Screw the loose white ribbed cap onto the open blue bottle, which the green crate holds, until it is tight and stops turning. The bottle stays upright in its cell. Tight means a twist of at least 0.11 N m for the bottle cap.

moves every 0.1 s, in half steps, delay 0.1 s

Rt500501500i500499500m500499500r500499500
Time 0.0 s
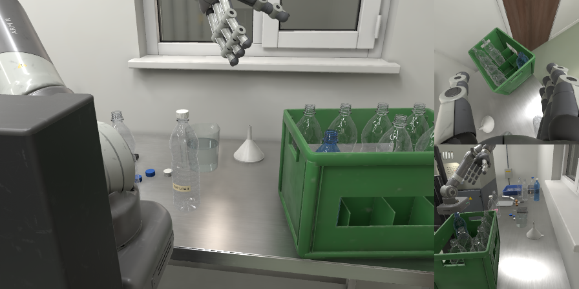C523 R518517448570565471439533427152t500408676i530590678m500590678r470590678e394492408

R490502510493492506500t500509500i500491500m500491500r500491500
R474506524481478514500t500512500i500488500m500488500r500488500
R457512540468464525500t500511499i500489499m500489499r500489499
R446516552458450533500t500508499i500490499m500490499r500490499
R439520562453442537500t500507500i500489500m500489500r500489500
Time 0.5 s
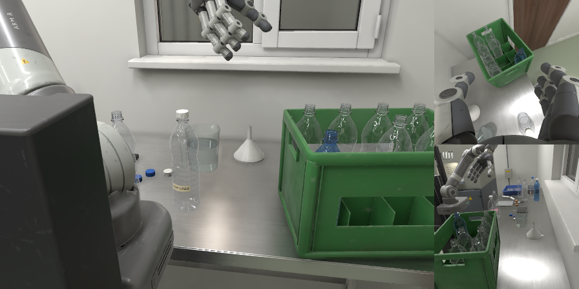C523 R511519454566570473453511412133t500420676i530577678m500577678r470577678e395488405

R438522562453440537500t500506500i500488500m500488500r500488500
R439524560454438536500t500507500i500488500m500488500r500488500
R441524558458436535500t500507499i500488500m500488500r500488500
R444526555460434535500t500508499i500488500m500488500r500488500
R444530555460432533500t500509499i500488500m500488500r500488500
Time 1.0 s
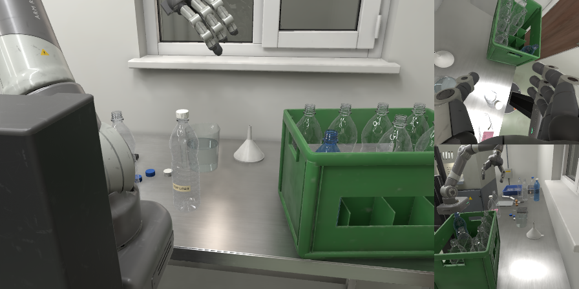C523 R494526471557579477515462409105t500430676i530559678m500559678r470559678e405480401

R448532552462430533500t500510500i500488500m500488500r500488500
R449536550464430534500t500511500i500488500m500488500r500488500
R453538547468430533500t500511500i500488500m500488500r500488500
R457540546470428531500t500511500i500488500m500488500r500488500
R458542542472426531500t500510500i500495500m500495500r500495500
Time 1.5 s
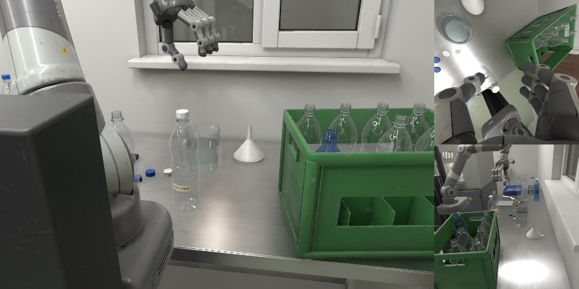C523 R479536485546587481576451458073t500444676i530541678m500541678r470541678e414477404

R461546539474426530500t500512500i500495500m500495500r500495500
R466550534476424530500t500512500i500496500m500496500r500496500
R468554533478422529500t500512500
R470556531480422529500t500501500i500499500m500499500r500499500
R475556526481422526500t500506499i500496499m500496499r500496499
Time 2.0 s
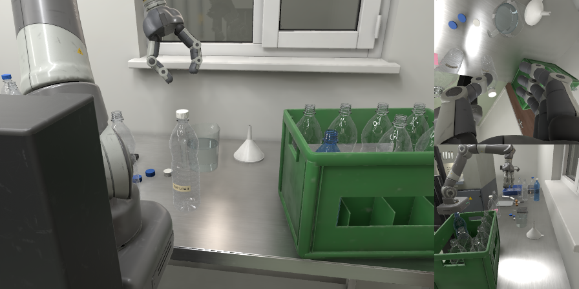C523 R468550495533593487590473534050t500459676i530533678m500533678r470533678e421477408

R478558523485420526500t500504500i500499500m500499500r500499500
R480562521487420525500t500505500
R483562518490420522500t500502500
R487566515492418522500t500507498i500497499m500497499r500497499
R490564512492418522500t500501500i500501500m500501500r500501500
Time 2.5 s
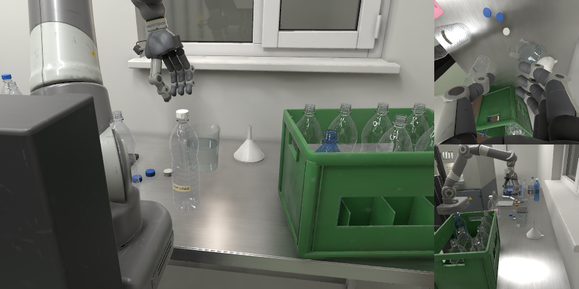C523 R461566501519598492543499590045t500463676i530532678m500532678r470532678e429478411

R492566510494418520500
R494576509500430518500t500499501
R493590508504452518500
R497590505505474515500
R500584502507490513500e511516522
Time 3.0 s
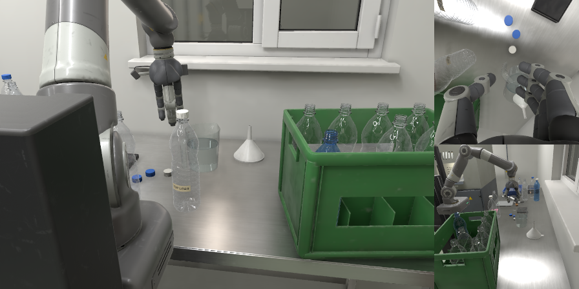C523 R458587504505600498482503598044t500465676i530533678m500533678r470533678e437479416

R502564500
R502540498503502504500
R502520498
hold
R500500500
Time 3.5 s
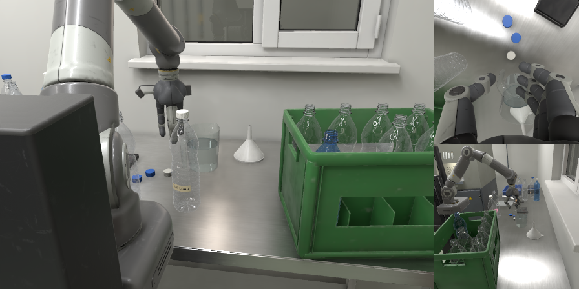C523 R458600504500600500480500598044t500465676i530533678m500533678r470533678e438483420

hold
R500500500
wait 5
R491516508500498500500
R483536518
R483560518500498500500
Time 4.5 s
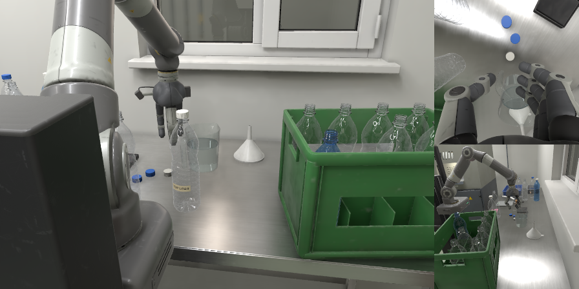C523 R457602505500600500479500598044t500465676i530533678m500533678r470533678e438483421

R488576511500498500500
R495582503
R498582502
R500574502
R500562500
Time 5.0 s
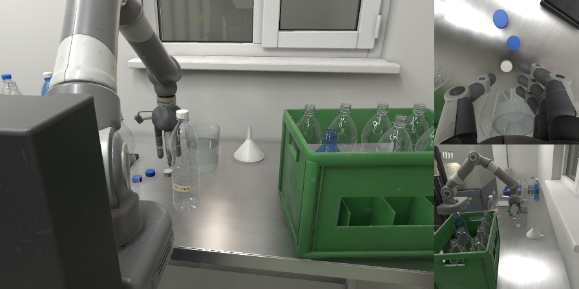C523 R455623508500600499478500598044t500465676i530533678m500533678r470533678e437493431

R500546498
R500534498
R500524500
R500516500
hold
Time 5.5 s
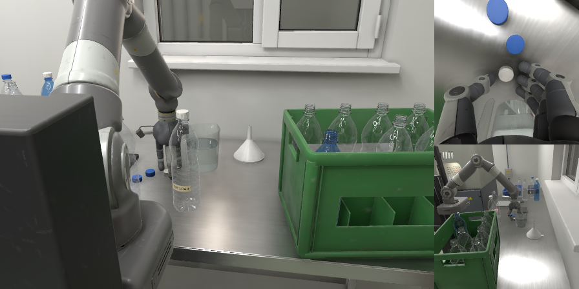C523 R455633508500600500478500598044t500465676i530533678m500533678r470532678e438499436

R502510500
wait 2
R502506500t500504500i500496500m500496500r500496500
R502502500
Ri500495500m500496500r500496500
R500502498t500504500i500496500m500496500r500496500
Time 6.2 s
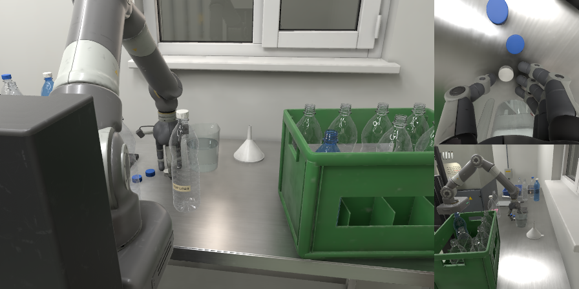C523 R455633508500600500478500598040t500467676i530530678m500530678r470530678e438499436

Rt500504500i500496500m500496500r500496500
Rt500504500i500496500m500496500r500496500
Rt500504500i500496500m500496500r500496500
Rt500504500i500496500m500496500r500496500
Rt500504500i500496500m500496500r500496500
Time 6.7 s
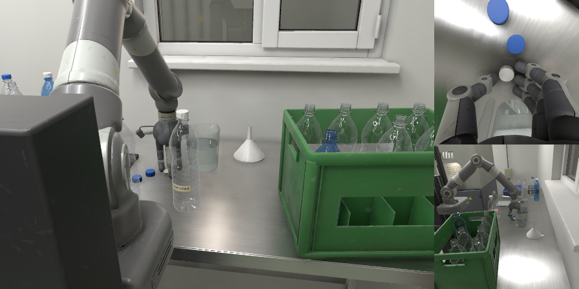C523 R455633508500600500478500598031t500471676i530524678m500525678r470525678e438499436

Rt500504500i500496500m500496500r500496500
Rt500504500i500496500m500496500r500496500
Rt500501500i500496500m500496500r500496500
Rt500499500i500496500m500501500r500496500
Ri500496500r500496500
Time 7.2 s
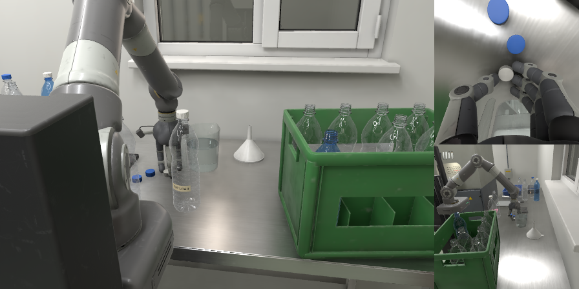C523 R455633508500600500478500598024t500473676i530519678m500521678r470519678e438499436

Ri500496500r500496500
Ri500496500r500496500
Ri500495500r500496500
Ri500501500r500496500
Rr500496500
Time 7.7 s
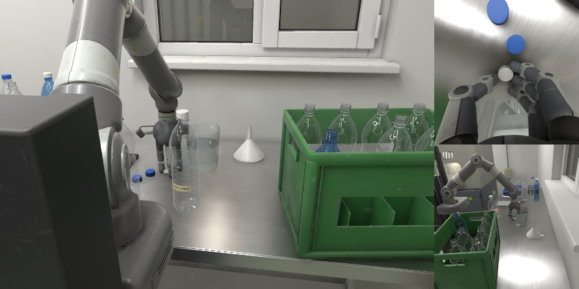C523 R455633508500600500478500598026t500472676i530514678m500522678r470513678e438499436

Rr500496500
Ri500499500r500499500
R500496500t500504499i500497499m500498499
R500482500500498500500t500509498i500494499m500495499r500498499
R502446500t500512497i500493498m500494499r500496498
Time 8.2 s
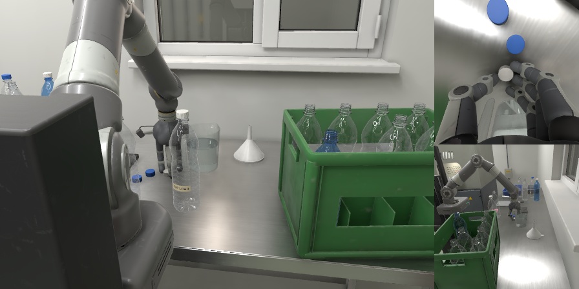C523 R455633508500600500478500598024t500473675i530514678m500521678r470509678e438498435

R502410500502496500500t500508497i500495498m500496499r500497498
R504394499502496500500t500508497i500493497m500494498r500497499
R504396499504496501500t500509497i500492497m500493498e496452454
R509398502506496501500r500498500
R513398501508496500500
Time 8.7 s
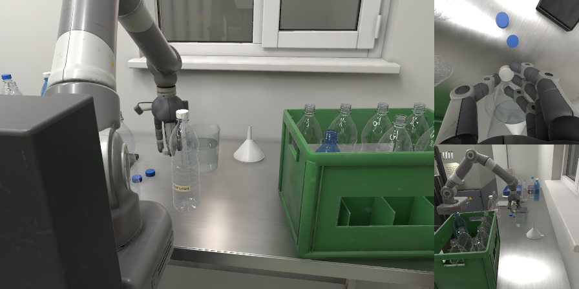C523 R455611508500600503475497597021t500476675i530514678m500521678r470505676e438487425

R518398500511496502500
R524400499513496503500
R531402500517496503500
R537404500521496502500
R543408499525496503500
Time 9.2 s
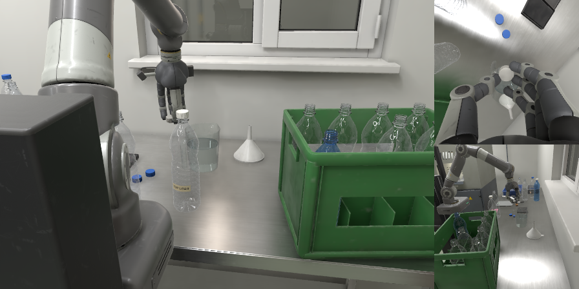C523 R462580508497598517471483594021t500476675i530514678m500520678r470504676e443472406

R551412497527496502500
R560418495529496502500
R566422494531496504500
R574430491533496503500
R579438485533498503500
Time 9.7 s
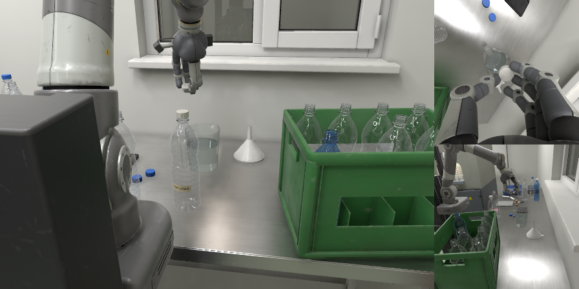C523 R476558508494591541468459586021t500476675i530514678m500520678r470504676e449466391

R584444482531498504500
R588452479531496502500
R591460475529496502500
R591466468525496503500
R592474462521496502500
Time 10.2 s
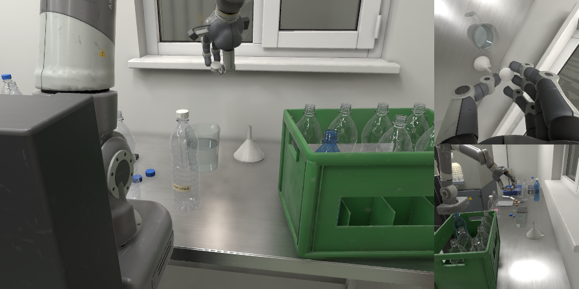C523 R499543504489575565468435569021t500476675i530514678m500520678r470504676e455463380

R593480456518498500500
R590484450514498499500
R586490445508496500500
R581494440
R578500432500498500500
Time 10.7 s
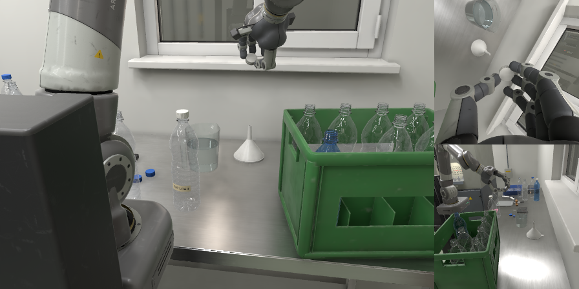C523 R524537492486564576466425557021t500476675i530514678m500520678r470504676e461463379

R573502427498496498500
R567504422494496499500
R561506422490496500500
R556508417485496499500t500508498m500492497
R551510414484498499500e522508508
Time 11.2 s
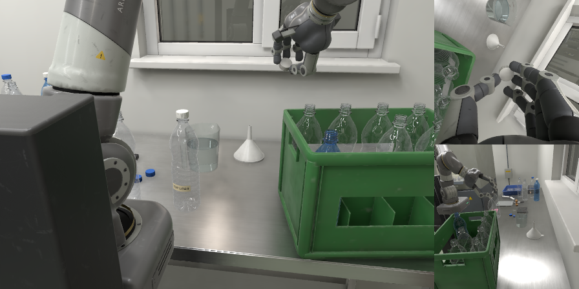C523 R544538471485567573464428559021t500476675i530514678m500520678r470504676e469465380

R547512410482498500500
R540514410479496498500
R535514407477496499500
R529514406475496499500
R525514405475496499500
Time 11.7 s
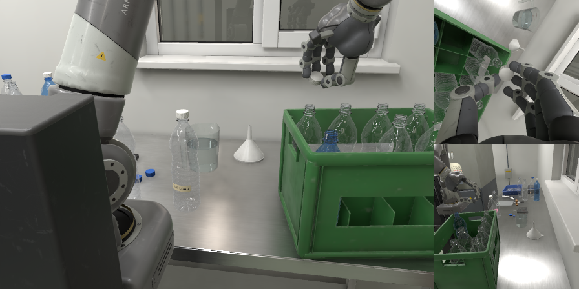C523 R557542446484579559461439570021t500476675i530513678m500520677r470504676e474467380

R521516406473496500500
R517516406473496500500
R514514419478496501500
R507510437482496500500
R503506458488498501500
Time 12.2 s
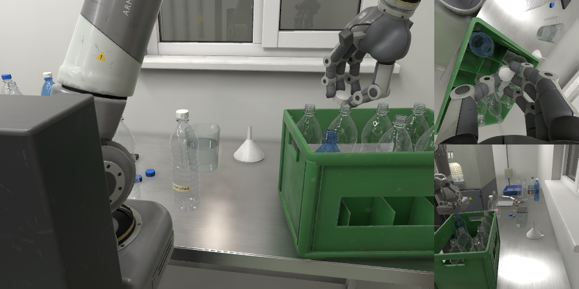C523 R563546420483590540459456580021t500476675i530513678m500520677r470504676e478468379

R501502477492498500500
R502502489
hold
hold
R498500500
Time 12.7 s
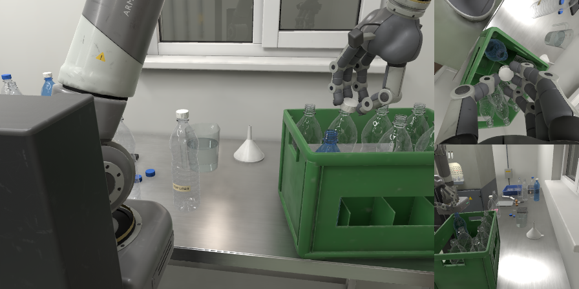C523 R564547414482592534457462582021t500476675i530513678m500520677r470504676e479468378

hold
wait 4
R495508497
R491518494498500502500
R488528490
R486534491498498502500
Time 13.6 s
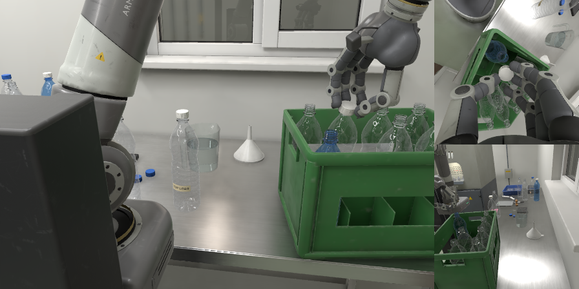C523 R562549413482592533457462582021t500476675i530513678m500520677r470504676e478468378

R486530491
R486528493
R489524496
R492520502
R495514507
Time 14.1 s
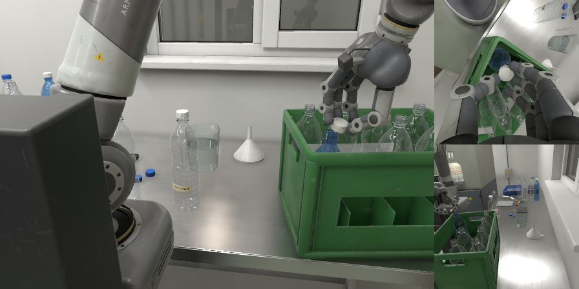C523 R559557411480592533457462582021t500476675i530513678m500520677r470504676e478467378

R496508509
R496504509
R496502509
R496502509
R496500509498498500500
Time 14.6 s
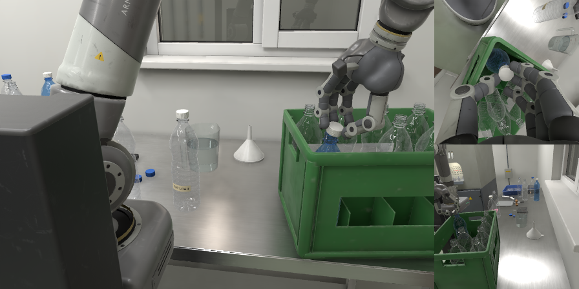C523 R558559413480592533457462582021t500476675i530513678m500520677r470504676e477467378

R494500509494498499500
R494500509489500496500
R496500509479502490500
R495502507472502485500
R495502507470500486500
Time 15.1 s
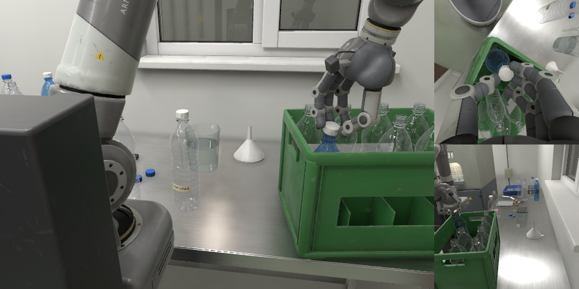C523 R557560415484596524456471585021t500476675i530513678m500520677r470504676e474467380

R497502507472500485500e477498517
R501504504479500488500
R500506500486500493500
R501506496
R502504498
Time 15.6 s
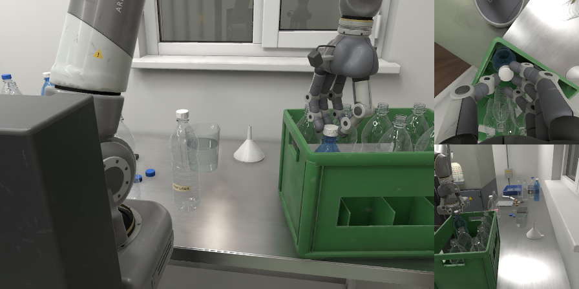C523 R556561416495600503454496589021t500476675i530513678m500520677r470504676e469466383

hold
R500504500
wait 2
R500506500t500514495i500490496m500490497r500497499
R500506500500504500500t500519493i500487495m500488496r500495498
R500508498500524500500
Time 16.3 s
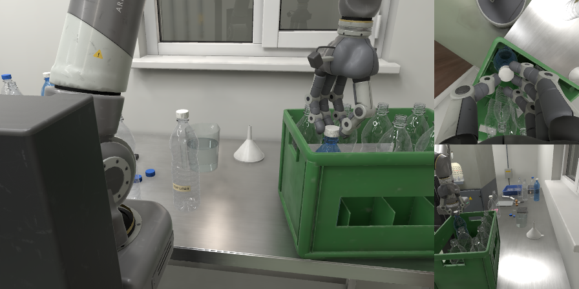C523 R556561416496600502454496589020t500476675i530513678m500520677r470503675e469466383

R501508494500550502500t500519493i500486495m500486496r500496498
R502506491500576502500
R502508489500594500500i500485494m500485495
R498508488500600500500
R496508489500600500500
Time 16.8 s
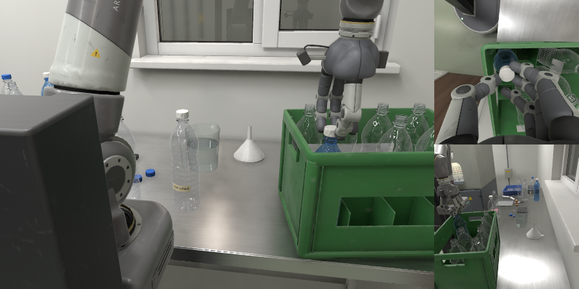C523 R557561414498600504516496599019t500478675i530514678m500520678r470498673e468466383

R496508491500596500500
R494508491500594500500
R492508491500594500500e480496504
R491508494500594500500
R491508496500594500500
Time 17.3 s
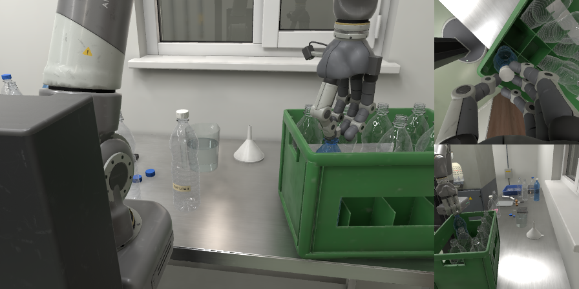C523 R555562412502600505587496548019t500478675i530514678m500520678r470498673e464465382

R491508496500594500500
R489508498498594502500
R490508500498596502500
R490508502498598500500
R489508504500598500500e483508534
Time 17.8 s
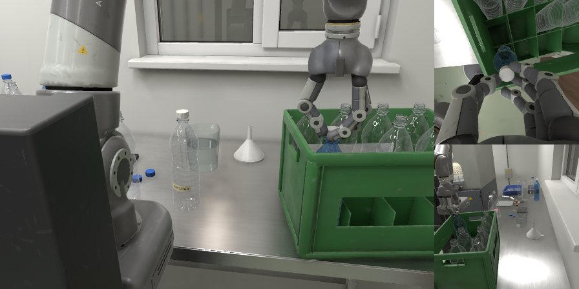C523 R553562411505600501588496453019t500478675i530514678m500520678r470498673e458464384

R489510506500600500500
R492510510498604502500
R494510509498608502500
R494510511500608502500
R496510511500608502500
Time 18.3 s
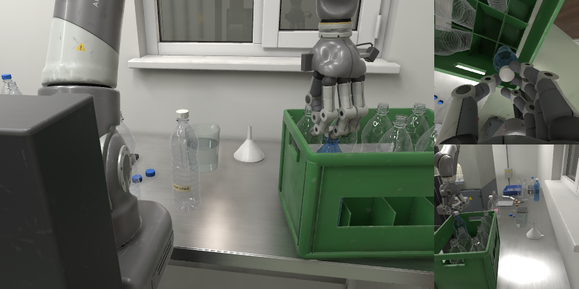C523 R551562413504600497520496402019t500478675i530514678m500520678r470498673e455468396

R500510510498608502500
R502510512498608502500
R504510511500608502500
R506510509500608502500
R509510506500608502500
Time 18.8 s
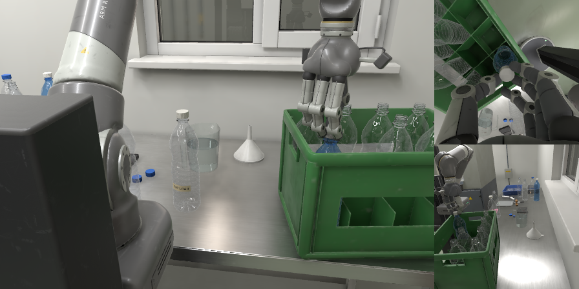C523 R551562416500600495426496432019t500478675i530514678m500520678r470498673e453481418

R511510506500608502500
R509510504502596502500
R507510503502574500500
R504510501500546502500
R502510502500520502500
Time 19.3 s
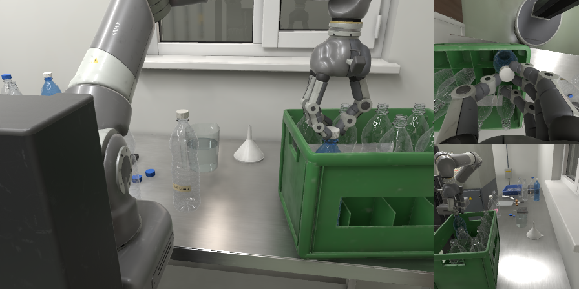C523 R554562417496600497401497512019t500478675i530514678m500520678r470498673e459498435

hold
hold
hold
R500504502t500509497i500492497m500492497
R500500500t500500501i500499500m500499500
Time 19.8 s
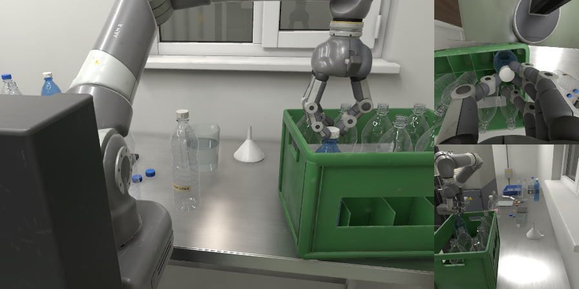C523 R554562417496600497401497514019t500478675i530514678m500520678r470498673e459499435

R500500500t500499500i500501500m500501500r500502500
R500500498502498500500t500498500i500502500m500503500r500503500
R498500498504476499500t500497499i500503499m500504499r500505500
R495500497506450499500t500492500i500511499m500508500r500515502
R491500496506422499500t500488500i500513499m500509500r500522503
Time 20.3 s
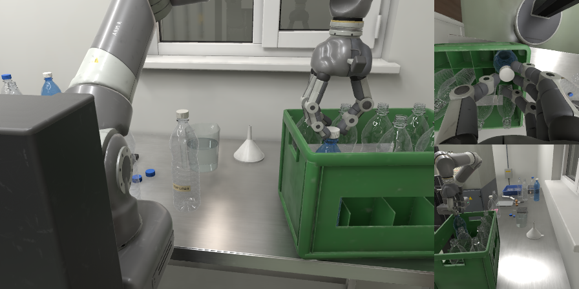C523 R554562417497600498400497501027t500474675i530517678m500524677r470502673e459497433

R491500496502402500500t500491500i500512500m500505500r500523504
R493498495500396500500t500496500i500506500m500501500r500517503
R493500495500394500500t500501501
R494500493500394500500t500503501r500505501
R494498491500394500500t500503500
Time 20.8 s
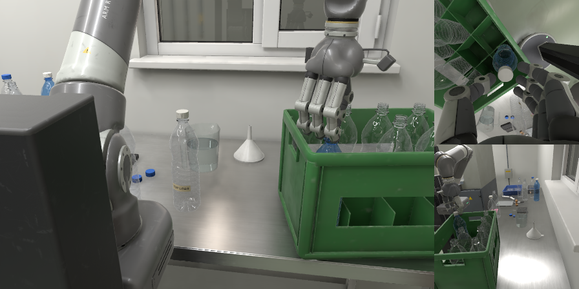C523 R552562415498600498441497420041t500465676i530530678m500530678r470528678e455481418

R498498490500394500500t500502500
R500500490502394500500
R502500491502394500500
R502500491500394500500
R505500493500396498500
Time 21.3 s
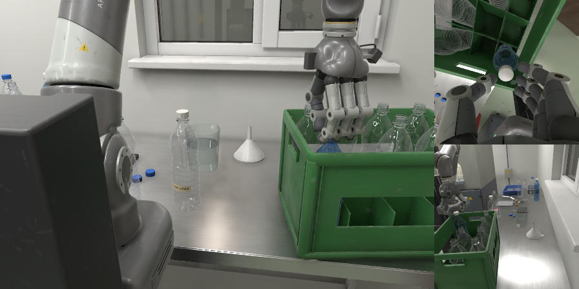C523 R552562413501600498538498408039t500468676i530530678m500530678r470529678e457469397

R507500494500396500500
R507498494500396500500
R507500496500398500500
R508500498500402500500
R508500498500404500500
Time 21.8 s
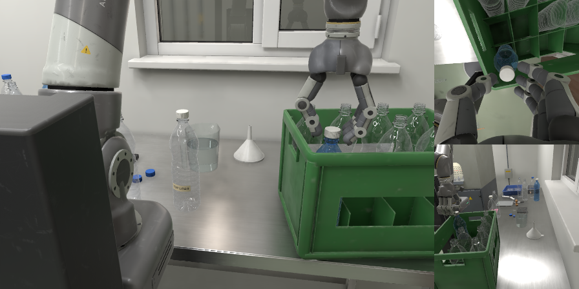C523 R553562412503600499598497482039t500468676i530530678m500530678r470529678e460465385

R508500500500404500500
R509500502500404500500
R507500505500402500500
R508500507500402500500
R506500507500404500500
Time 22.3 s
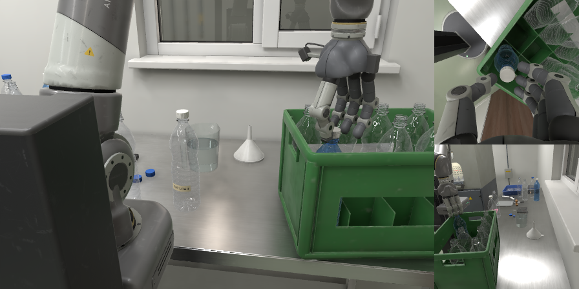C523 R556562412502600502573497568039t500468676i530530678m500530678r470529678e464464382

R504500507500404500500
R502500508500404500500
R502500508500404500500
R500500508500406500500
R499500506500420500500
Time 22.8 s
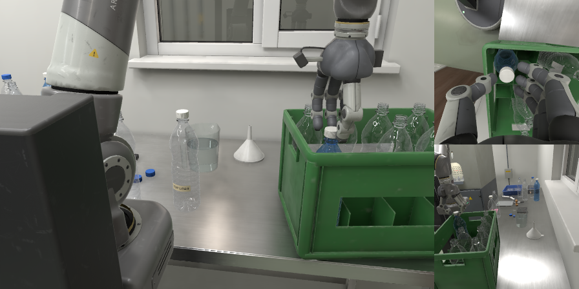C523 R556562414500600503490497599039t500468676i530530678m500530678r470529678e467465381

R497500505500440500500
R498500502500466500500
hold
hold
R502498500t500504500i500498500m500497500r500497500
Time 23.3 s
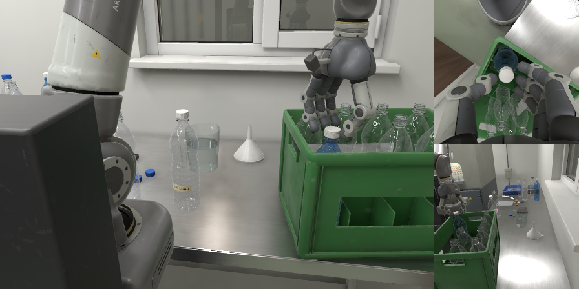C523 R556562415499600502453497588039t500468676i530530678m500530678r470529678e468465380

R502498502t500505500i500496500m500496500r500495500
Rt500505500m500496500r500495500
Rt500505500i500496500m500496500r500495500
Rt500505500i500496500m500496500r500495500
Rt500505500i500496500m500496500r500495500
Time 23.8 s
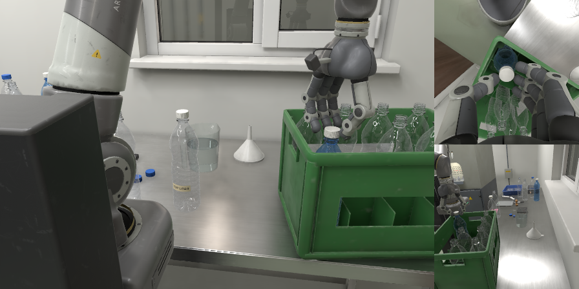C523 R556562416499600502454497589028t500474676i530525678m500525678r470524678e468465381

Rt500505500i500496500m500496500r500495500
Rt500499500i500496500m500501500r500495500
Rt500499500i500496501r500495500
Ri500496501r500495500
Ri500495500r500495500
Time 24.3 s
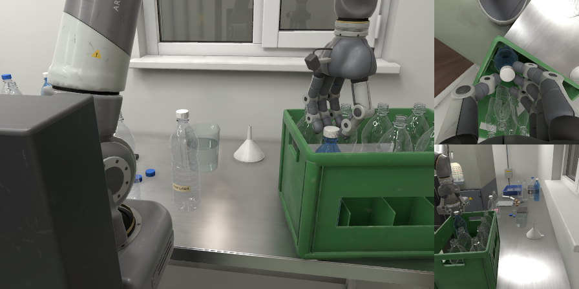C523 R556561416499600502454497589026t500475676i530520678m500525678r470516678e468465381

Ri500494500r500495500
Ri500494500r500495500
Ri500499500r500495500
Rt500505499i500497499m500498500r500498500
Rt500514495i500493497m500494498r500496497
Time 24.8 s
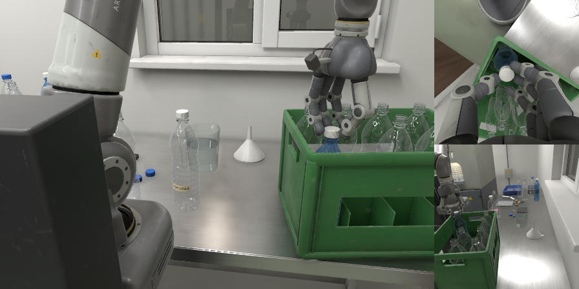C523 R556561416499600502454497589027t500475676i530515679m500525678r470509678e468465381

R500502500t500521491i500488495m500490497r500492495
R500506500500504500500t500522490i500486494m500489496r500491495
R502506498500524500500t500515494i500488495m500490497r500496499
R501506496500550500500t500514495
R501508494500574500500t500516494i500487495m500489497e492502512
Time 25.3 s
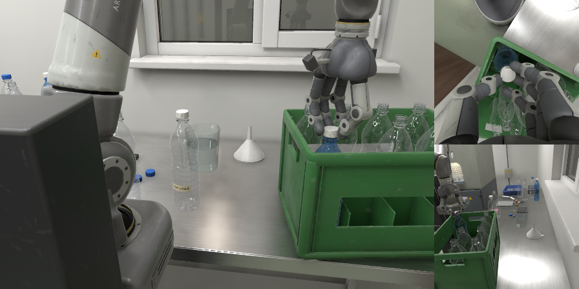C523 R557562415499600503466497594021t500480675i530515678m500524677r470501674e468465381

R498508492500590500500t500519492i500485494m500487496r500498499
R496508493500596500500
R496508493500598500500
R497508495500598500500
R493508495500598500500
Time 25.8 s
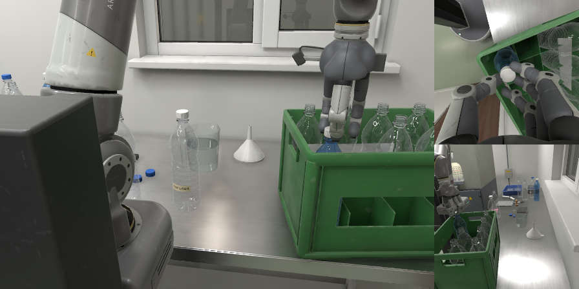C523 R556562413502600503549497587020t500480675i530515678m500523677r470500673e465465382

R493508495498598500500
R493508495498598500500
R491508498498598500500
R491508498500598500500e488504521
R492510500500598500500
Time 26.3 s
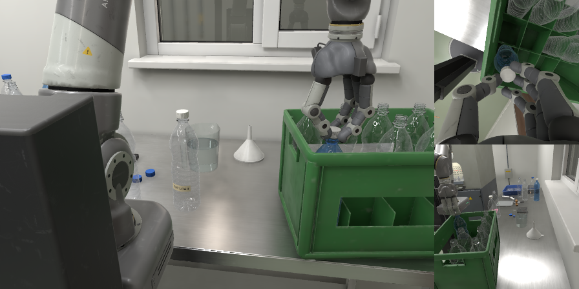C523 R554562412503600501599497513020t500480675i530515678m500523677r470500673e462465383

R491510504498600502500
R491510504498602502500
R493512506498604502500
R491514506498606502500
R493516508498608502500
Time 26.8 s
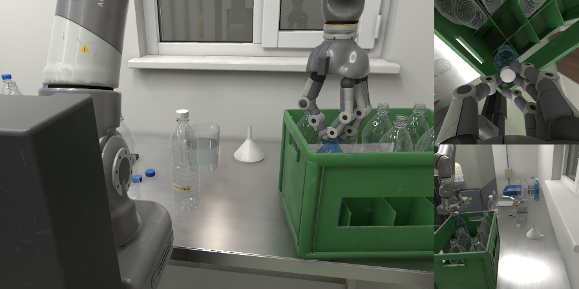C523 R552563413502600499567497426020t500480675i530514678m500523677r470500673e459466391

R496516509498608502500
R498516509498608502500t500520492i500487496m500489497e491540582
R498518511500608502500
R500518510500608502500
R502520508500608502500
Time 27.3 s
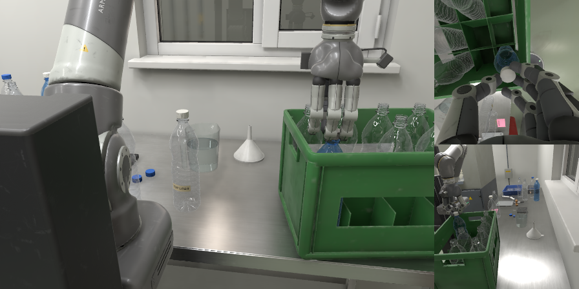C523 R552563415500600497462498408020t500480675i530514678m500523677r470500673e455477413

R504520509501608504500
R506520509501608504500
R507522505502608502500
R507522503502608502500
R505522503503590504500
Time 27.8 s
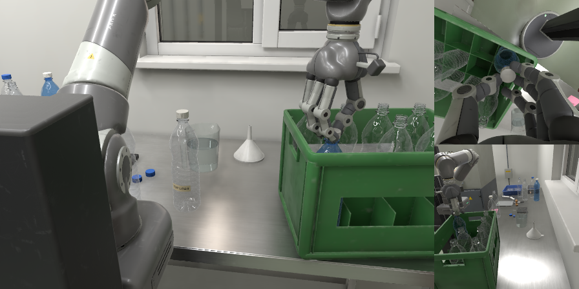C523 R554563417499600498401498483020t500480674i530514678m500523677r470500673e457494432

R505522503503566504500
R502522502502536502500
R500522502502514502500
hold
hold
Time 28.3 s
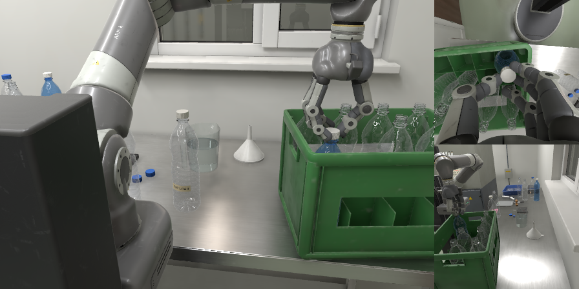C523 R555563417497600499401497514020t500480674i530514678m500524677r470500673e460500436

R498510502t500511496i500493498m500493499
R496500503t500501500i500499500m500499500
R498500502t500499500i500501500m500501500r500501500
R498498500t500498500i500502500m500503500r500503501
R500490500502500498500t500497499i500503499m500504499r500505500
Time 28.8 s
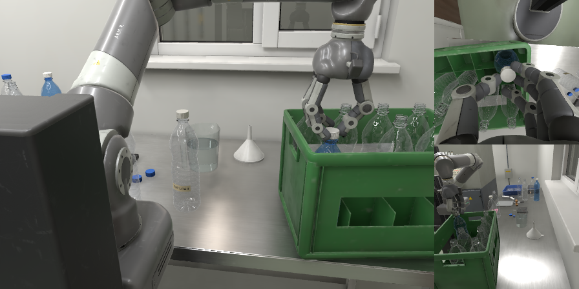C523 R555563417497600500401497514024t500478675i530516678m500525677r470500673e460499435

R500476500501500496500t500493500i500510500m500507500r500513502
R495448497504500491500t500482500i500513499m500515500r500530503
R489424496507500486500t500476501i500525500m500522501r500537504
R484420491510500479500t500472501i500527500m500527501r500529503
R481428490511500475500t500475500i500526500m500525500r500530501
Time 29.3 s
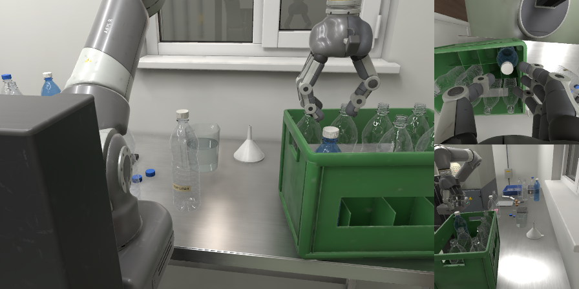C523 R553550416506600504401505515062t500459676i530536678m500544678r470533678e455495432

R482442492513500473500t500485500i500518500m500514500r500522500
R482452492515500472500t500492500m500504500
R481462490515502472500i500504500m500497500
R481468490513500473500
R484474493510500478500e451510502
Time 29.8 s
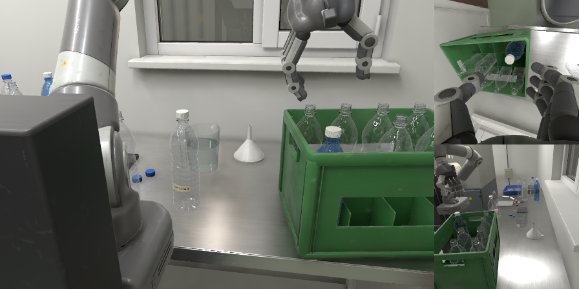C523 R549535414531593517406528517097t500440676i530558678m500560678r470558678e438494431

R487480495508500482500
R492488493507500486500
R495494497506500491500
R498496498
hold
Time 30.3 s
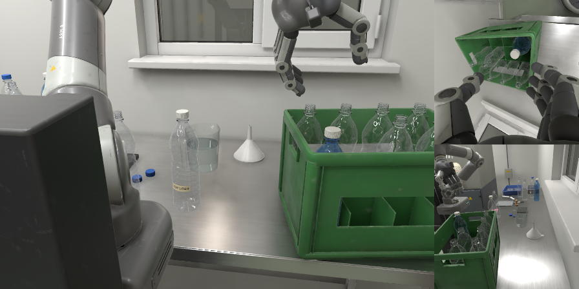C523 R546531413544586524411540520096t500440676i530558678m500559678r470558678e428496432

hold
hold
hold
hold
hold
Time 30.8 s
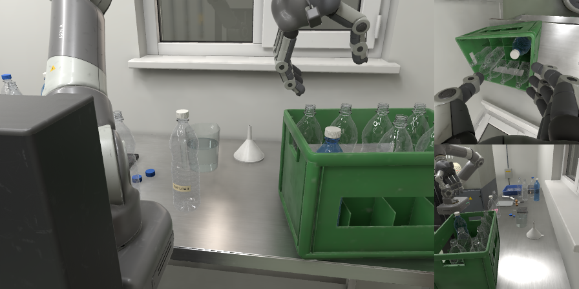C523 R546531412544587524411540520096t500440676i530558678m500559678r470558678e428496432

hold
hold
hold
hold
hold
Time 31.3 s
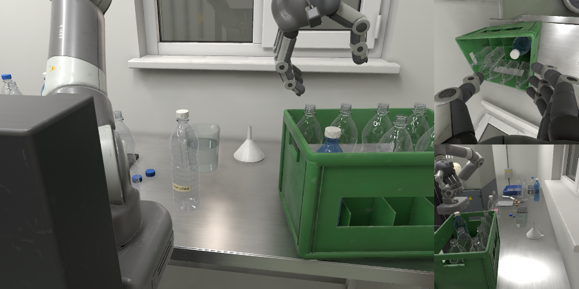C523 R546531412544587524410540520096t500440676i530558678m500559678r470558678e428496432

hold
hold
hold
hold
hold
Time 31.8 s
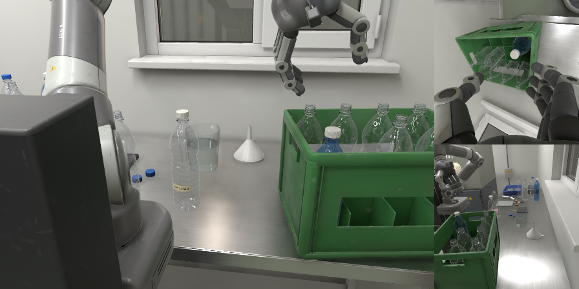C523 R546531412544587524410540520096t500440676i530558678m500559678r470558678e428496432

done
